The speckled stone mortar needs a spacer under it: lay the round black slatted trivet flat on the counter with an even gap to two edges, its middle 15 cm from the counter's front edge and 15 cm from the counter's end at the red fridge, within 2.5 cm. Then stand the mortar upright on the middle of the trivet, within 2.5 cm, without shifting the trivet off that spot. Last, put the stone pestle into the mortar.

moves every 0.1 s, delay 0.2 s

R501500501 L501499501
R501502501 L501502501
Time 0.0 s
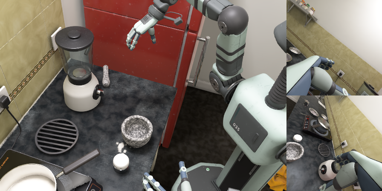C548 R515662458500600500411500455081t513490603i518589604m503590605r489590602e583615434 L528658327463494593592504538080t513510603i518411604m503411605r489410602e637654283

R501508501e499509500 L501508501e499509500
R501516500e500518500 L501516500e499518500
R501523500e499523499 L501523500e499523500
R501527501e498523498 L501526501e498524499
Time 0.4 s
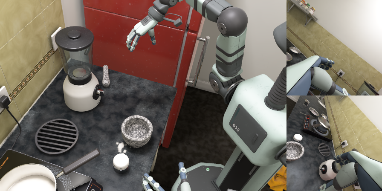C548 R515665459500600500411500455081t513490603i518589604m503590605r489590602e583617434 L528661327463494593593504538080t513510603i518411604m503411605r489410602e637655282

R501525501e498522498 L501525501e498523499
R501521501e499521499 L501521501e499521500
R501519501e499521500 L501519501e499520500
R501519500e499521500 L501519501e499521500
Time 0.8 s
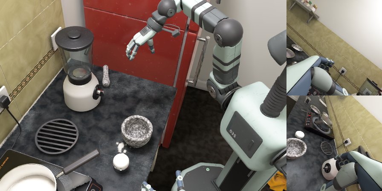C548 R515676459500600500411500455081t513490603i518589604m503590605r489590602e583626433 L527671327463494593593504538080t513510603i518411604m503411605r489410602e637665282

R501516500e500520501 L501516500e499519501
R501509500e501516502 L501509500e500514501
hold
hold
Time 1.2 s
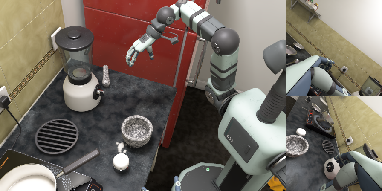C548 R515684458500600500411500455081t513490603i518589604m503590605r489590602e583635433 L527679327462494593592504538080t513510603i518411604m503411605r489410602e637674282

hold
hold
R499501500
R493505497497502500500e499500502
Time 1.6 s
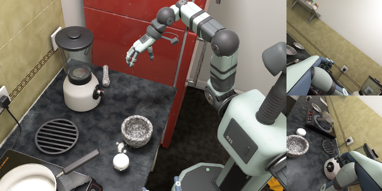C548 R515684458500600500411500455081t513490603i518589604m503590605r489590602e583637434 L528679327463494593592504538080t513510603i518411604m503411605r489410602e637675283

R484510493494505501500e498500504
R474516488491508502500
R467521484488510502500
R463523482487510502500
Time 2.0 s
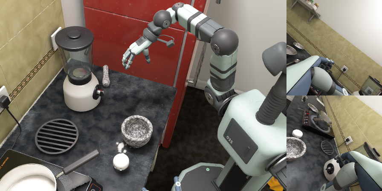C548 R510687456499600494409496459081t513490603i518589604m503590605r489590602e583637435 L528679327463494593592504538080t513510603i518411604m503411605r489410602e637675283

R462523482487510502500e472510497
R463522482487511502500e472512495
R464522482487511502500e474512496
R464522481487511503500
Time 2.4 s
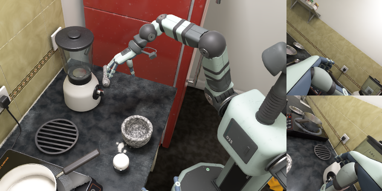C548 R493696448494597476404488475081t513490603i518589604m503590605r489590602e573640435 L527679327462494593592504538080t513510603i518411604m503411605r489410602e637675283

R464523481486511503500
R463523481486511502500
R463523482487511502500
R464523481487511502500
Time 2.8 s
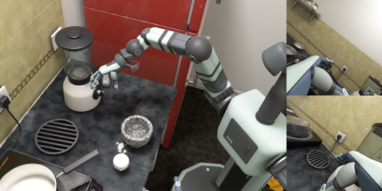C548 R477706439486590458402482494081t513490603i518589604m503590605r489590602e562645434 L528679327462494593592504538080t513510603i518411604m503411605r489410602e637675283

R464523481487511503500
R464523481487511503500
R464523481487511502500
R463524481487511502500
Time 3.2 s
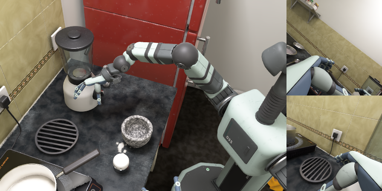C548 R460716430476580444403481514081t513490603i518589604m503590605r489590602e552652434 L527679327462494593592504538080t513510603i518411604m503411605r489410602e638675283

R463524481488510502500
R465527481491508502500
R467528482494506502500
R474524486
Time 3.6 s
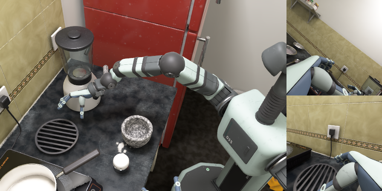C548 R444726422466568435407483531081t513490603i518589604m503590605r489590602e542663433 L527679327462494593592504538080t513510603i518411604m503411605r489410602e638675283

R483518490499501501500
R492509495
hold
hold
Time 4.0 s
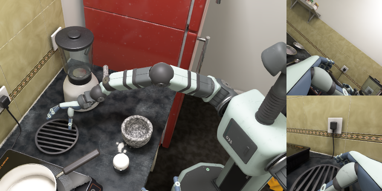C548 R433736416462564433408483536081t513490603i518589604m503590605r489590602e535675432 L527679327463494593593504538080t513510603i518411604m503411605r489410602e638675283

hold
hold
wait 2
R502499500
hold
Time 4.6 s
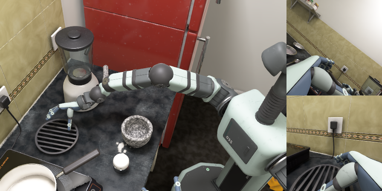C548 R433736416462564433408483536081t513490603i518589604m503590605r489590602e534676432 L527679327463494593593504538080t513510603i518411604m503411605r489410602e638675283

hold
hold
R497501492
R493503482501499499500
R488505471503498498500
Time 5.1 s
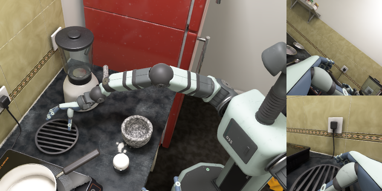C548 R433736416462564433408483536081t513490603i518589604m503590605r489590602e534676432 L527679327463494593593504538080t513510603i518411604m503411605r489410602e638675283

R485507463503497498500
R484508459503497499500
R484508460503497499500
R486510465503497499500
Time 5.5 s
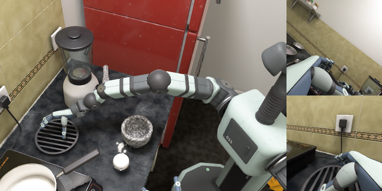C548 R428739404466567434407484532081t513490603i518589604m503590605r489590602e532683428 L527679327462494593592504538080t513510603i518411604m503411605r489410602e638675283

R489513472502498499500
R494515482
R498515493
R502510502500501501500
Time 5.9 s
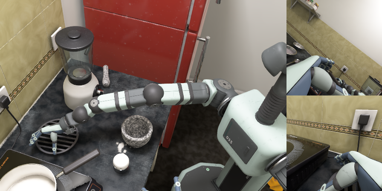C548 R422744389470571436405485528081t513490603i518589604m503590605r489590602e528699427 L528679327462494593592504538080t513510603i518411604m503411605r489410602e638675283

R505506509500504501500
R504500513500510500500
R501499514501515500500
R499499516501518500500
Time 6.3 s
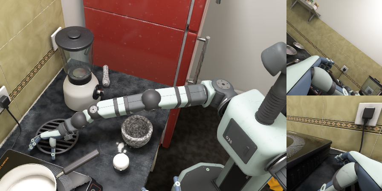C548 R421749389468571437406484530081t513490603i518589604m503590605r489590602e528704426 L527679327463494593593504538080t513510603i518411604m503411605r489410602e638675283

R499500517501519500500
R502499517501519499500r498499500
R507499517501519498500
R513499519502519497500r497499500
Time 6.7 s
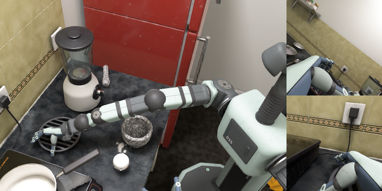C548 R420749395454571447416484552081t513490603i518589604m503590605r491590602e530698420 L528679327463494593592504538080t513510603i518411604m503411605r489410602e638675283

R520499519503517496500e510488481
R531498518505512493500
R540498516506506490500r498499501
R545498515507502489500
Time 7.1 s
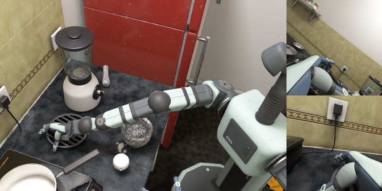C548 R424749403445575463432486571081t513490603i518589604m503590605r490591602e534693413 L527679327463494593593504538080t513510603i518411604m503411605r489410602e638675283

R545499516507502488500
R542500520506505487500r499498501
R539500525506508488500
R539500527505507490500e516483494
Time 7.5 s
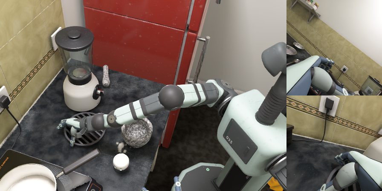C548 R442749410456586474434488574081t513490603i518589604m503590605r489591602e543677408 L528679327463494593593504538080t513510603i518411604m503411605r489410602e638675283

R540500526504503492500r500499500e517481497
R541500526502498495500e516479502
R541500526501494497500t498500500e514475511
R540500527500492498500e512474519
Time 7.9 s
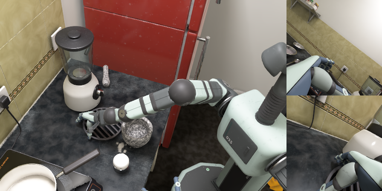C548 R459750420467593484439492579081t514489603i518589604m503590605r488590603e551668406 L527679327463494593593504538080t513510603i518411604m503411605r489410602e638675283

R539500528500493499500t497500500r501500500e511477519
R538500530500494500500
R538500532500495500500
R537500533500496499500t497501500
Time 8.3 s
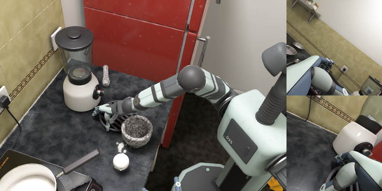C548 R477750431471594482431493572081t514489603i518589604m503590605r489590602e557657412 L528679327463494593593504538080t513510603i518411604m503411605r489410602e638675283

R535501533500497499500e506489517
R532501532e504491516
R528500529e502491520
R521500521r499499500e501493518
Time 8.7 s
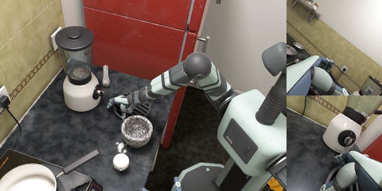C548 R492750444472594480427493568081t513489603i518589604m503590605r490590602e561650420 L528679327463494593593504538080t513510603i518411604m503411605r489410602e638675283

R513500514500499500500e500496512
R506500507
hold
hold
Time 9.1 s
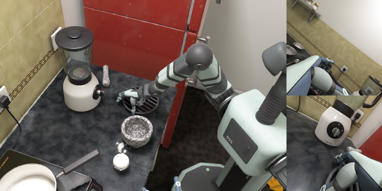C548 R501750453472594480426493567081t512489603i518589604m503590605r490590602e562647427 L528679327463494593593504538080t513510603i518411604m503411605r489410602e637675283

hold
R499494499
R496487498
R494472496499501500500t500501500r500501500
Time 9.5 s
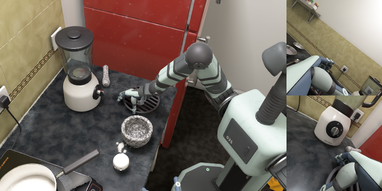C548 R502749454473594480426493567081t512489603i518589604m503590605r489590602e562646427 L527679327463494593593504538080t513510603i518411604m503411605r489410602e637675283

R492460495498502499500t501506502i500498501m500498500r500498500
R487461491496506497500t502509501i500495501m500495500r500495500
R481471487494511495500t501512501i500492501m500492500r500491500
R478480484492514494500t501512500i500491500m500490500r500490500
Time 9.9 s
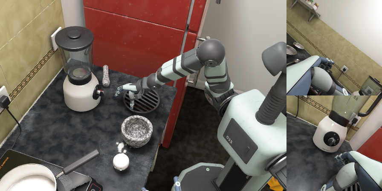C548 R498737452473594479428495569081t512493604i518588605m503589605r489588602e571642427 L528679327463494593593504538080t513510603i518411604m503411605r489410602e637675283

R479485485492515494500t500510500i500490500m500489500r500489500
R486486486492515494500t500510500i500490500m500489500r500489500
R493487487492514493500t500505500i500489500m500489500r500490500
R501489488492514493500t500504500i500495500m500495500r500495500
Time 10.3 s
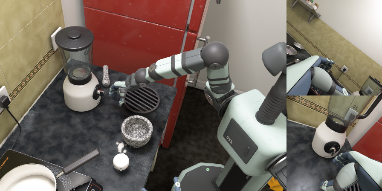C548 R489728445477594473443509582057t513507605i518576605m503576605r489576602e574642423 L527680327462494593592504538080t513510603i518411604m503411605r489410602e637675283

R507491488492514494500i500496500m500495500r500496500
R515492488492514494500t500509499i500496500m500498500
R521493489492514493500t500499500i500499500m500499500r500499500
R525493490492514493500t500499500m500499500
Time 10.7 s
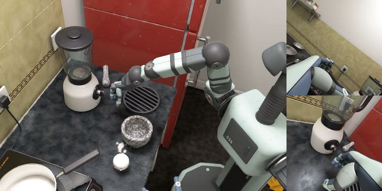C548 R490724439479592467464524590044t513512605i518568605m503568605r489568602e574642423 L528679327463494593593504538080t513510603i518411604m503411605r489410602e638675283

R526493490491514494500i500501500
R526494490491514494500
R525494490492514493500
R525494490492514493500e513498499
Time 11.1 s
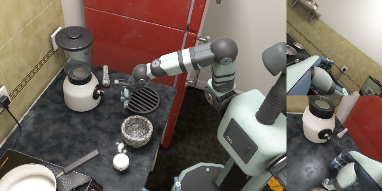C548 R501721434480589460486538591042t513512605i518567605m503567605r489567602e581639426 L528679327463494593593504538080t513510603i518411604m503411605r489410602e637675283

R525494489492514493500e514502485
R526493489492514493500e513504479
R526493490491514493500e511504481
R526496490491514493500e508503485
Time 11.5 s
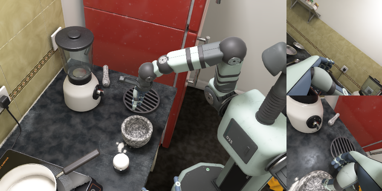C548 R511718429479586454510549587042t513512605i518567605m503566605r489567602e588638425 L528679327463494593593504538080t513510603i518411604m503411605r489410602e637675283

R524502491492513494500e505503489
R516512495495509496500e498503491
R508519498497504498500e492503494
R502515500
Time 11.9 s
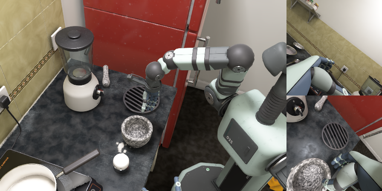C548 R522718424477582448531557577042t513512605i518567605m503566605r489567602e592639418 L528679327463494593593504538080t513510603i518411604m503411605r489410602e637675283

hold
R501500501500500500500
R501499501
R501502501
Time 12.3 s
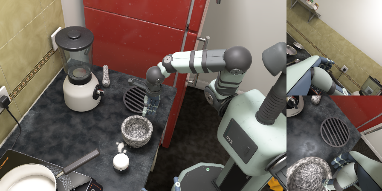C548 R523723424477582447533557575042t513512605i518567605m503566605r489567602e590640416 L527679327463494593593504538080t513510603i518411604m503411605r489410602e637675283

R500514501
R499526501
R500531500
R500530500t500502500i500498500m500498500r500498500
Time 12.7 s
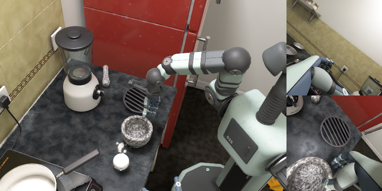C548 R523727424477582447533557575042t513512605i518567605m503566605r489567602e589640416 L528679327463494593592504538080t513510603i518411604m503411605r489410602e637675283

R501526501t500505500i500495500m500495500r500495500
R501520502t501510498i500494499m500497499
R501511502t500501500i500499500m500499500r500499500
Rt500503500i500498500m500499500r500498500
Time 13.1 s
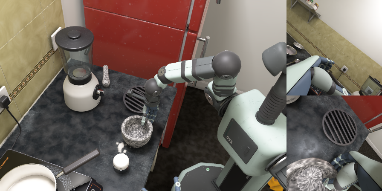C548 R522739423477582447533557575036t513515605i518564605m503563605r489564602e582643413 L528679327463494593593504538080t513510603i518411604m503411605r489410602e637675283

Rt501516496i500491498m500495499r500494500
Rt502524493i500487497m500493498
Rt503531488i499484495m500491497
Rt503530486i499484494m500492497
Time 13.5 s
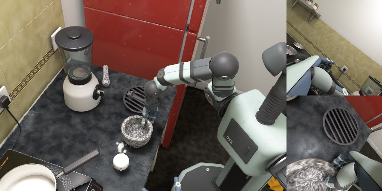C548 R522741423477582447533558575024t514522603i518557604m503560604r489560602e580644413 L528679327463494593592504538080t513510603i518411604m503411605r489410602e637675283

Rt502525489i500483494
Rt502527487i500478492m500493499r500497500
Rt503527486i500477491m500492498r500495500
R501500501t503528486i499476491m500491498r500495500
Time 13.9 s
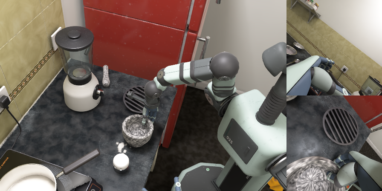C548 R522741423477582448533557575012t514530601i518556604m503554602r489557602e580644413 L528679327463494593592504538080t513510603i518411604m503411605r489410602e638675283

R500497501t503528485m501491497r500496500
R500494500m501491497
R500487500
R501479501t502527485i501475489m501489495
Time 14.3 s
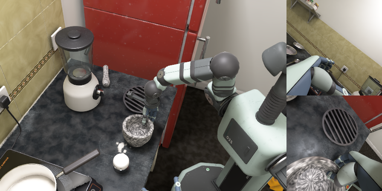C548 R522741423478583448533556576011t514531602i516556605m503554604r489552602e580644412 L527679327463494593593504538080t513510603i518411604m503411605r489410602e637675283

R501473502
R502470503
R501479502t501526486i502473488m501488495
R501490501
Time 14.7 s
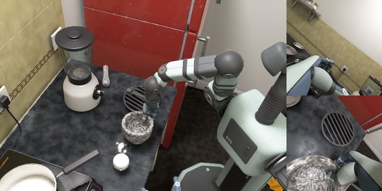C548 R523734423478583449534556576012t515532602i515557605m503555604r489551602e584642414 L527679327463494593593504538080t513510603i518411604m503411605r489410602e638675283

hold
hold
R503496512t500526486
R504496525
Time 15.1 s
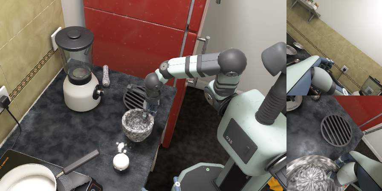C548 R522731423478583449534556576012t515532602i515556605m503555604r489551602e587641415 L527679327462494593593504538080t513510603i518411604m503411605r489410602e638675283

R506496539
R506496548
R507497551
R507497551t500525487m501487494
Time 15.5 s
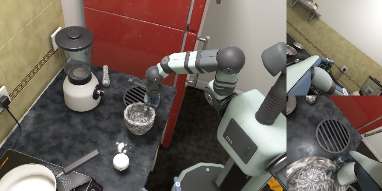C548 R524730435478583449533556576012t514531602i515556605m503555604r489551602e586641417 L527679327463494593593504538080t513510603i518411604m503411605r489410602e638675283

R507497551
R508496551e480502517
R508496551498500502500e474506513
R507496549e475505517
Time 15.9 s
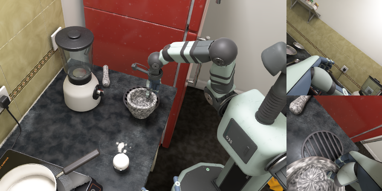C548 R526731457478583448533556576012t514531602i515556605m503555604r489551602e581639425 L527679327463495593593504538080t513510603i518411604m503411605r489410602e638675283

R506496540e484502522
R505495529e492500520
R504495515e497499513
Re501499507
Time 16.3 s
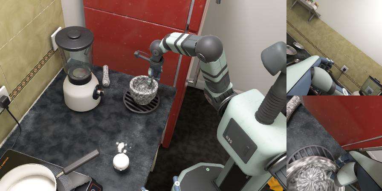C548 R528731476478583448533556576012t514531602i515556605m503555604r489551602e571641431 L527679327462495593593504538080t513510603i518411604m503411605r489410602e638675283

hold
hold
R502495500497500502500t499525488m501486493
hold
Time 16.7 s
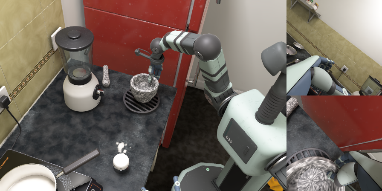C548 R528731478478583449533556576012t513531602i515556605m503555604r489551602e570642433 L527679327462495593592504538080t513510603i518411604m503411605r489410602e638675283

R502497501
R501500502
R500503503
R499506504
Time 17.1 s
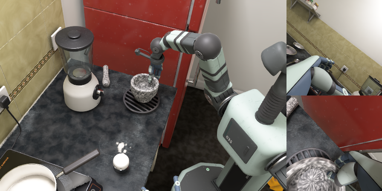C548 R528731478478582448533557575012t513531602i515556605m503555604r489551602e570641434 L527679327463495593593504538080t513510603i518411604m503411605r489410602e638675283

R500506504499500501500
R501504503
R502502501
R502500500
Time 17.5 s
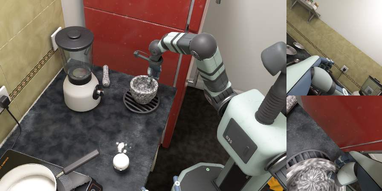C548 R527735480478583448533556576012t512531602i515556605m503555604r489551602e567643435 L527679327463495593593504538080t513510603i518411604m503411605r489410602e637675283

R502504498500501500500t500513495i502485495m500492497
Rt501500500i500501500m500500501
R501503498498500500500t501500500m500501501r500501500
Ri499502500m500502500
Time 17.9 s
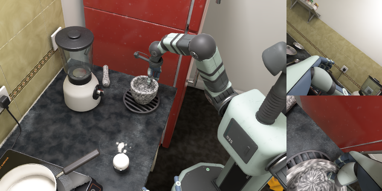C548 R528736480478584450534555577012t511530603i516555605m503554604r489551602e565643435 L528679327463494593593505538080t513510603i518411604m503411605r489410602e637675283

Rt500503499i499501500m500502500r500502500
Rt500502499i500501500m500502500r500502500
Rt500498499i499505500m500506500r500506500
Rt500491501i501508501m500508501r500510500
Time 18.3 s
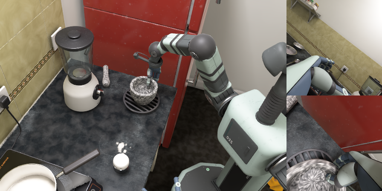C548 R527736479478583449533556576019t512526603i515558605m503557604r489552602e565643435 L528679327462494593592504538080t513510603i518411604m503411605r489410602e637675283

Rt500488501i502506500r500510500 L501499501
Rt500489501i502502500m500502500
Ri502499500
Rt500499500
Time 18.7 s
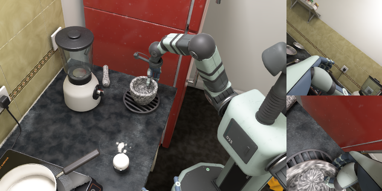C548 R528737480478583448534556576035t512517604i516565605m503564605r489562602e565643436 L528679327463494593593504538080t513510603i518411604m503411605r489410602e637675283

Rt500502500
Rm500500501
L501499501
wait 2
R501491501
R501482501
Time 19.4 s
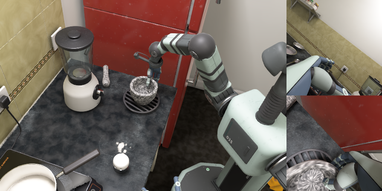C548 R528737480478583448534556575036t512515604i518564605m503564605r489564602e565643436 L527679327462494593592504538080t513510603i518411604m503411605r489410602e637675283

R501471500
R500462501t500498501i500502500m500502500r500502500
R494458504501497501500t500497501i500503500m500503500r500503500e514495497
R485460508503494501500
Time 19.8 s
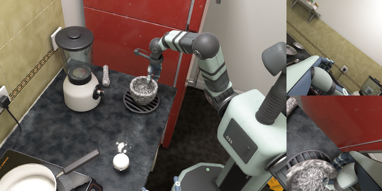C548 R528730480478583448534556576036t512515604i518564605m503563606r489564602e569641435 L527679327463494593593504538080t513510603i518411604m503411605r489410602e637675283

R472478515505490500500
R460496522507486501500
R456506524508483502500
R458507523508483502500
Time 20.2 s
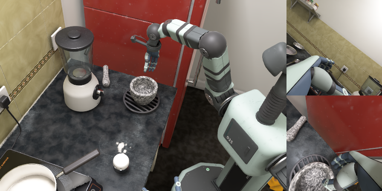C548 R521715483481585451526553581042t512512605i518566605m503566606r489567602e572640436 L528679327463494593593505538080t513510603i518411604m503411605r489410602e637675283

R463506520508483502500
R468504517509484502500
R474503513509484502500
R480503510508483502500
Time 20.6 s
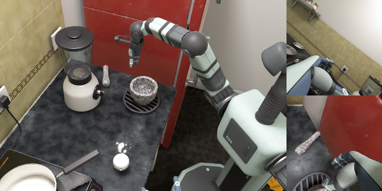C548 R503718493491590457504543590042t512512605i518567605m503566606r489567602e559647442 L527679327462495593593504538080t513510603i518411604m503411605r489410602e637675283

R486503507508483502500
R490502505509484502500
R493501504509484502500
R494501503508484502500e491508489
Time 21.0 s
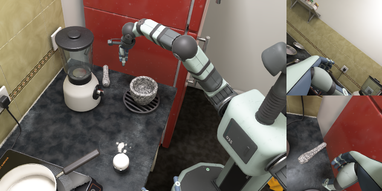C548 R494720498499595468480532593042t512512605i518567605m503566606r489567602e552652443 L527679327462495593592504538080t513510603i518411604m503411605r489410602e637675283

R494501503508483502500
R493501503508483502500
R493501504508484502500
R494502504508484502500
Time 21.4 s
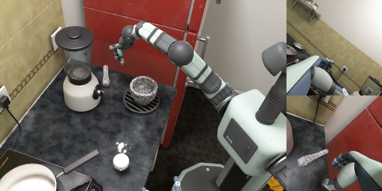C548 R490721500503598480457519588042t512512605i518567605m503566606r489567602e549655438 L527679327463494593593504538080t513510603i518411604m503411605r489410602e637675283

R494502503509483502500
R494502503509483502500
R494502503508484502500
R494501503508484501500
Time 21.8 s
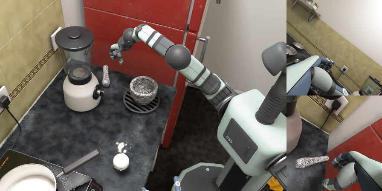C548 R487722502504600494436507576042t512512605i518567605m503566606r489567602e547657436 L527679327463494593593504538080t513510603i518411604m503411605r489410602e637675283

R494502503508484501500
R494502503508483502500
R494502504508483502500
R495502504508484502500
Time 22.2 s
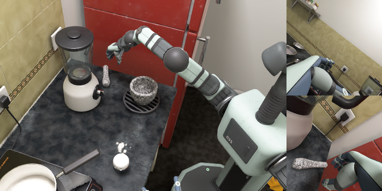C548 R484723503502600507419498559042t512512605i518567605m503566606r489567602e545659435 L527679327463494593593504538080t513510603i518411604m503411605r489410602e637675283

R494502503509484502500e494507502
R494502503509483501500e493508503
R494502503508483501500
R495502504508484502500
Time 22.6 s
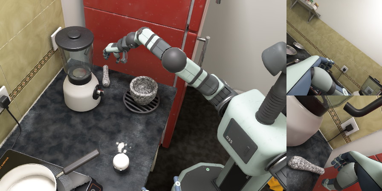C548 R481724505496598519407489536042t512512605i518567605m503566606r489567602e544661436 L527679327463494593593504538080t513510603i518411604m503411605r489410602e637675283

R495503504508484502500
R494504504508483501500
R494512505508484501500
R494521506507486502500
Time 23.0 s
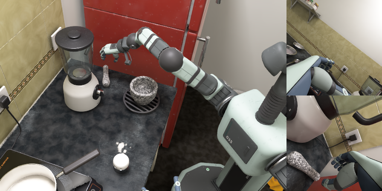C548 R478725507488595529402484511042t512512605i518567605m503566606r489567602e542662440 L527679327463494593593504538080t513510603i518411604m503411605r489410602e637675283

R495525506504491501500
R497524505
R499515503
hold
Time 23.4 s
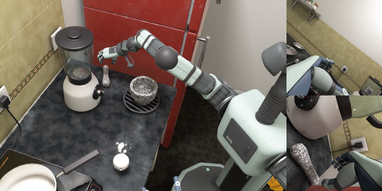C548 R475733510480591535402483489042t512512605i518567605m503566606r489567602e539667446 L527679327463495593593504538080t513510603i518411604m503411605r489410602e637675283

hold
hold
hold
hold
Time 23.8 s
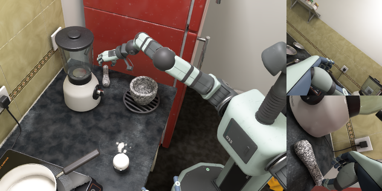C548 R474737510480591535402483489042t512512605i518567605m503566606r489567602e537669447 L527679327463494593593504538080t513510603i518411604m503411605r489410602e637675283

R501510500
R502520500
R502524500500501500500
R501521499
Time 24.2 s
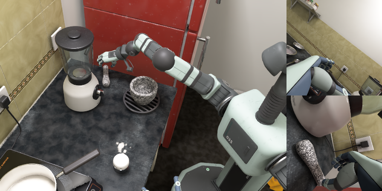C548 R474740510480591535402483489042t512512605i518567605m503566606r489567602e537670447 L528679327463494593593504538080t513510603i518411604m503411605r489410602e637675283

R501517500
R501513500
hold
R501501500
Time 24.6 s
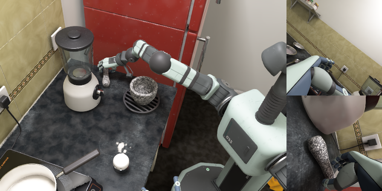C548 R474748510480592535402483490042t512512605i518567605m503566606r489567602e534674448 L527679327463494593593504538080t513510603i518411604m503411605r489410602e637675283

hold
Rt501505500i500496500m500496500r500496500
Rt501507500i500495500m500494500r500495500
Ri500495500r500495500
Rt500506500i500495500m500494500r500494500
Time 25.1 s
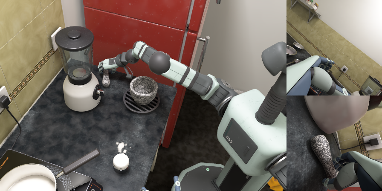C548 R474750510480592535402483490038t512514605i518565605m503564606r489565602e534675448 L527679327463494593593504538080t513510603i518411604m503411605r489410602e637675283

Rt500505500i500500499m500499500r500494500
Rt500505500i500501500r500494500
Rt500506499r500494500
Ri500498500m500497499r500498500
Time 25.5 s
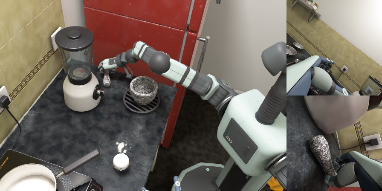C548 R474750510480592535402483490027t513521605i518561605m503560606r489558602e534675448 L527679327463494593593504538080t513510603i518411604m503411605r489410602e637675283

Rt501516495i500490498m501493498
Rt503528487i499482495m501489496r500499499
Rt505536480i499478493m501487495r501497499
Rr501496499
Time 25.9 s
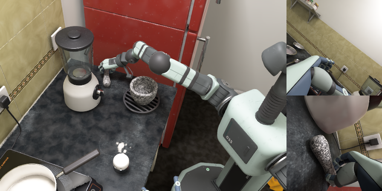C548 R474750510480592535402483490022t513525604i518560605m503559605r489555602e534675448 L527679327463494593593504538080t513510603i518411604m503411605r489410602e637675283

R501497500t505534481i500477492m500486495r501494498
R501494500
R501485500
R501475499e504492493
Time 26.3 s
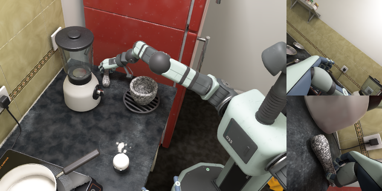C548 R474749510481592535402483490019t514527604i518560605m503558605r490554602e534675448 L527679327463495593593504538080t513510603i518411604m503411605r489410602e637675283

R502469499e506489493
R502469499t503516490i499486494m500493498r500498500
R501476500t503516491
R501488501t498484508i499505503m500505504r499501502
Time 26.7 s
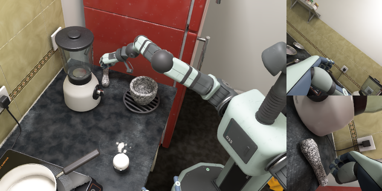C548 R474739510480591535402483490000t514546596i518549602m504546601r490549600e536671447 L527679327463494593593504538080t513510603i518411604m503411605r489410602e637675283

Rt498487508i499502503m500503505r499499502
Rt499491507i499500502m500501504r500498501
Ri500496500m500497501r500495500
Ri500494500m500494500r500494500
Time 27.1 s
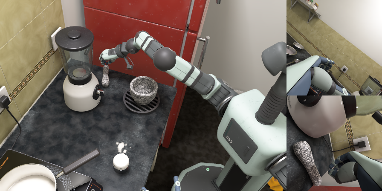C548 R474735510480592535402483490002t512536603i518552605m503548605r489549602e538668446 L527679327463494593593504538080t513510603i518411604m503411605r489410602e637675283

R501501500t500493500i500500499m500504500r500504500
R501504500t500489500i500505500m500509500r500508500
R500506500500501500500t500487500i500510500m500512500r500512500
R500507500t500487500i500511501m500512500r500513500
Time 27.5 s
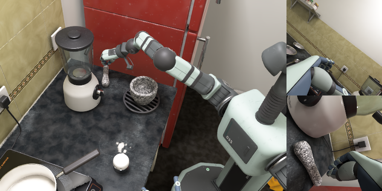C548 R474735510480591535402483490002t513533605i518548605m503547606r489547602e538668446 L527679327463494593593504538080t513510603i518411604m503411605r489410602e637675283

R500507500t500488500i500511500m500511500r500512500
R500507500500501500500t500488500i500511500m500511500r500511500
R500506500r500507500
R500506500i500504500r500504500
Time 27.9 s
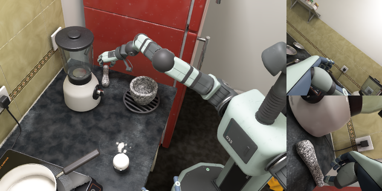C548 R474738510481592535402483491031t512518605i518561606m503562606r489562602e537670446 L527679327463494593593504538080t513510603i518411604m503411605r489410602e637675283

R501506500500501501500
R500507500
R500507500501501500500
R500507500
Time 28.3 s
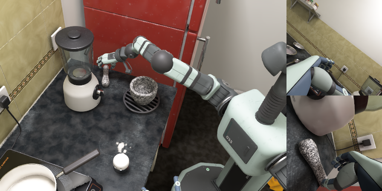C548 R473742510481591536402482493043t512511605i518567605m503567606r489567602e536671446 L527679327463494593593504538080t513510603i518411604m503411605r489410602e637675283

R500508499
R501511500
R501512500
R501513500
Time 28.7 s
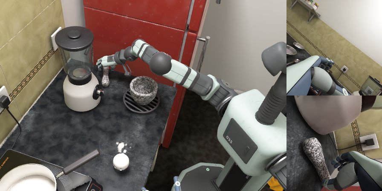C548 R473745510481591536402483493043t512511605i518567605m503567606r489567602e534674446 L527679327463494593593504538080t513510603i518411604m503411605r489410602e637675283

R501510500
hold
hold
Rt500503500i500498500m500498500r500498500
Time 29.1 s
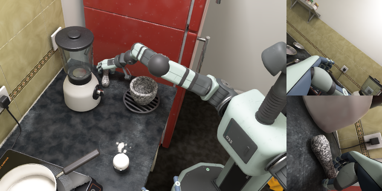C548 R473751510481591537402483493044t512511605i518567605m503567606r489567602e533676447 L527679327463495593593504538080t513510603i518411604m503411605r489410602e637675283

Rt500506500i500495500m500494500r500495500
Ri500495500r500495500
Rt500506500i500495500m500494500r500495500
Rt500506500i500494500m500494500r500495500
Rt500506500i500494500m500494500r500494500
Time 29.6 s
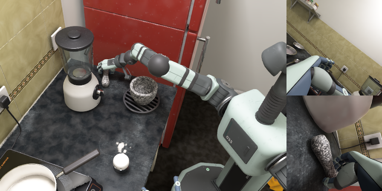C548 R473750510481591536402483493035t513516605i518563606m503563606r489563602e533676447 L527679327463494593593504538080t513510603i518411604m503411605r489410602e637675283

Rt500506500i500494500m500494500r500494500
Rm500499500r500494500
Rt501516495i500491498m500495498r500495500
Rt503531487i499484494m500491496r500496500
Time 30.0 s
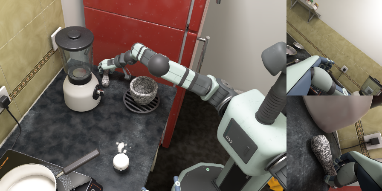C548 R473750510481591536402483493024t513521605i518557606m503557606r489557602e533676447 L527679327463494593593504538080t513510603i518411604m503411605r489410602e637675283

Rt505540478i499477490m501486494r501493498
R501495500r501492497
R501490500t505539479i499475490m501485494
R501480500
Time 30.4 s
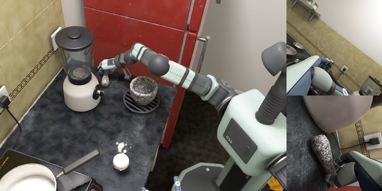C548 R473750510481591537402483493020t513524605i518556606m503557606r489553603e533676447 L527679327463495593593504538080t513510603i518411604m503411605r489410602e637675283

R501471499i499475489r500494498
R501466499
R502468499
R502480500t500539478r501497499
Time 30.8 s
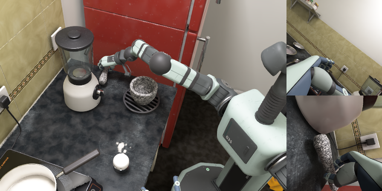C548 R473744511481591537402483493020t516524605i515556606m504555605r489550601e535673446 L527679327463495593593504538080t513510603i518411604m503411605r489410602e637675283

R501492499
hold
hold
Rt499539479i501474489e497505498
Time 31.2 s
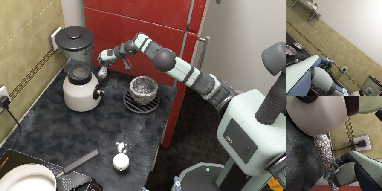C548 R473735510482591537402483493019t516524605i516556605m503555605r489550601e537669445 L527679327463494593592504538080t513510603i518411604m503411605r489410602e638675283

R502497500e492513493
Re489520490
Re488524490
R501498499t499539478i499475489e488526491
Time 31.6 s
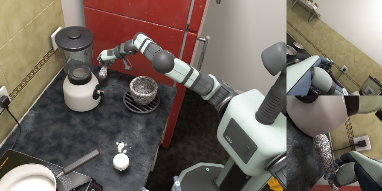C548 R473735510482591537402483493020t516524605i518556606m504555605r490551602e536671444 L527679327463495593593504538080t513510603i518411604m503411605r489410602e637675283

Re489526492
R501491499e494516495
R502480499e500501498
R507470496501504499500e505490489
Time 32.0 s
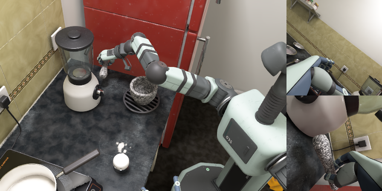C548 R473736510482591537402483493020t514524605i514556605m503555605r489552602e531682440 L527679327463495593593504538080t513510603i518411604m503411605r489410602e637675283

R514465490504508496500
R519469484507511494500
R522477482508513493500t500539479i503474489
R523485482508514492500
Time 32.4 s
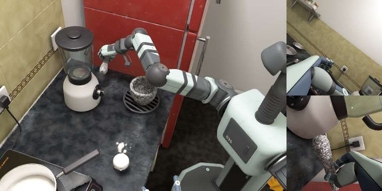C548 R475725509486591540401486498020t513523605i514556605m503555605r489551602e532680435 L527679327463495593593504538080t513510603i518411604m503411605r489410602e638675283

R523487483508514492500
R523487483509514492500i500476490
R523488483509514491500
R523488482508514491500i497478491e508517473
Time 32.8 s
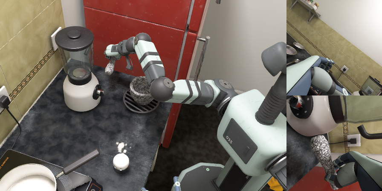C548 R485718501506586552401496517020t512523605i517555605m504556605r490552602e536682418 L527679327463494593593504538080t513510603i518411604m503411605r489410602e637675283

R523488483508513492500i492484493e508517476
R522488484508513492500e509514479
R522488484508514492500t507540479i499479491e510511481
R522488483508514491500
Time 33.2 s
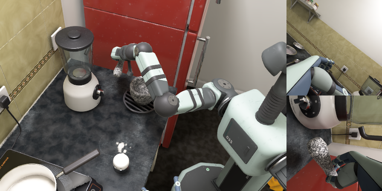C548 R495713494527576559407505536020t508523604i518554605m504556606r489555603e539689406 L527679327463494593593504538080t513510603i518411604m503411605r489410602e638675283

R523488483508514491500
R523489484509514492500t508540479i492483493
R522489485509514492500
R522489485508514492500
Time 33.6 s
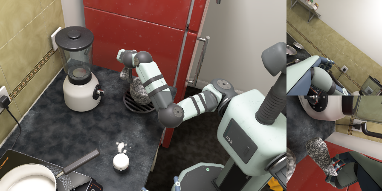C548 R505708487548564560417511555019t508522604i527551605m504556606r490555603e543693398 L527679327463494593593504538080t513510603i518411604m503411605r489410602e638675283

R523489485508514491500t508540479i494479490
R523489485508514491500
R522489485508514492500t507540479i498476489
R522490485508514492500
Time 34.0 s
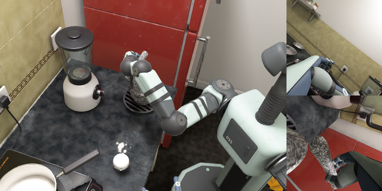C548 R515703480567549556432512572020t511523604i519555606m504556606r489553602e546697393 L527679327463494593593504538080t513510603i518411604m503411605r489410602e638675283

R523490485508514492500e500511497
R522495486508513492500t500539479i501474489m500488495r500498500e499516498
R521503487508512492500e499521499
R516510491505509494500e499518499
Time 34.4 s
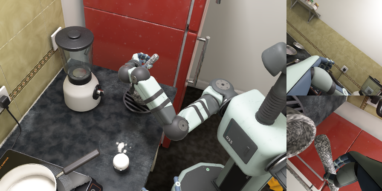C548 R525699473583533545449509586020t516524605i516556606m504555605r490550601e548702391 L527679327463494593593504538080t513510603i518411604m503411605r489410602e638675283

R508515497502505498500e499513500
R503521500e500512502
R501525501500500500500t500539479r500496499e499515502
R500528502e501514501
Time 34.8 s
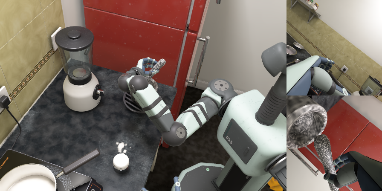C548 R531702468590523536462506592020t515524605i517556606m503555605r490550602e548710391 L527680327462494593592504538080t513510603i518411604m503411605r489410602e638676283

R500530502e502514501
R501525501e502512501
R502518501e501510501
R501512501
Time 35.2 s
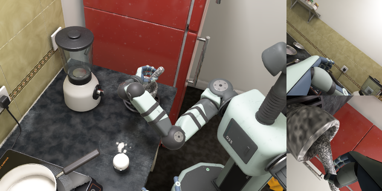C548 R531714468591522536462505592020t514523605i517556606m502555605r489551602e548717391 L527679327463494593593504538080t513510603i518411604m503411605r489410602e638675283

R501510501t501538481i499476490
R501507501t499520493i500488496m501494498r500498499
Rt499500500i499500500m500499500r500499500
R501500501t500500499i497501500m500501500r500501500
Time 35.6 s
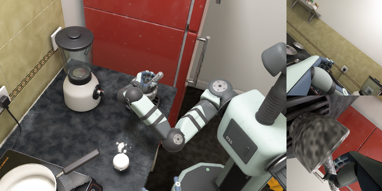C548 R531721468591522536462506592020t514523605i519556606m502555605r489551602e549720391 L527679327463494593592504538080t513510603i518411604m503411605r489410602e638675283

Ri499501500
Rt499501500i499501500m500501500r500502500
Rt499500500i500501500m500502500r500502500
Rt499496500i500505500m500505500r500506500
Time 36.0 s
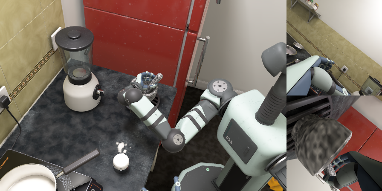C548 R532722468591522536462506592024t515521604i518558606m503556606r489552602e549721391 L528679327463494593593504538080t513510603i518411604m503411605r489410602e638675283

Rt499492500i500508499m500508500r500510500
Rt499491500i500508499m500509500r501510500
Rt499494500i500504500m500505500r500509500
Rt499498500i500501500r500505500
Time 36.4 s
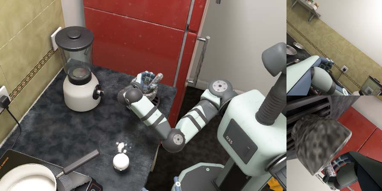C548 R532722468590523536462506592032t514517605i517563606m503561606r489558602e549721391 L528679327463494593593504538080t513510603i518411604m503411605r489410602e638675283

Ri500499500r500503500
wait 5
R501500502
hold
hold
R500499501
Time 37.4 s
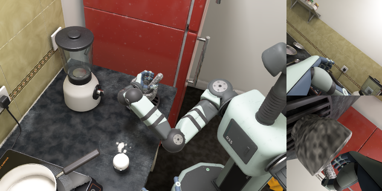C548 R532722468590523536462506592042t513512605i517566605m503566606r489567602e549721391 L528679327463494593593504538080t513510603i518411604m503411605r489410602e638675283

R498496500
R494493498
R490488497e496478500
R487482496e496469500
R487473495e496465502
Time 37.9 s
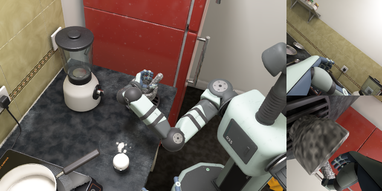C548 R530720468590523536462505592042t513512605i517566605m503566606r489567602e548719392 L528679327463494593593504538080t513510603i518411604m503411605r489410602e638675283

R488464496e495463505
R490458497e498460506
R491458497e500459507
R493465498
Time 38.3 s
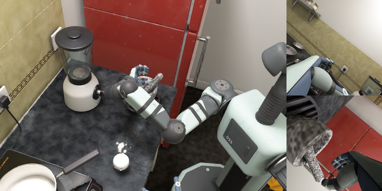C548 R524709465590523536461505592042t513512605i517566605m503566606r489567602e546705392 L528679327463494593593504538080t513510603i518411604m503411605r489410602e638675283

R495475499
R498487500
hold
hold
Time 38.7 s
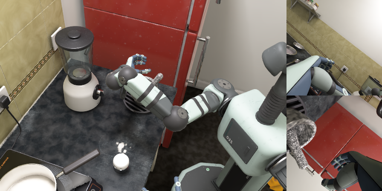C548 R520694464590523537461505592042t513512605i517566605m503566606r489567602e546691395 L528679327463494593593504538080t513510603i518411604m503411605r489410602e638675283

hold
hold
hold
hold
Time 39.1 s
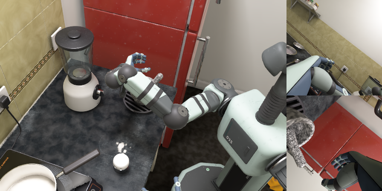C548 R520693464590523537461505592042t513512605i517566605m503566606r489567602e546690396 L527679327463494593593504538080t513510603i518411604m503411605r489410602e638675283

hold
hold
hold
hold
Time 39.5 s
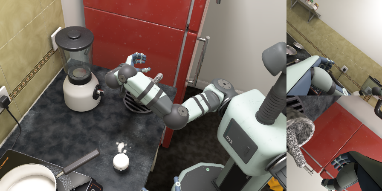C548 R520693464590523537461505592042t513512605i517566605m503566606r489567602e546690396 L528679327463494593593504538080t513510603i518411604m503411605r489410602e638675283

done
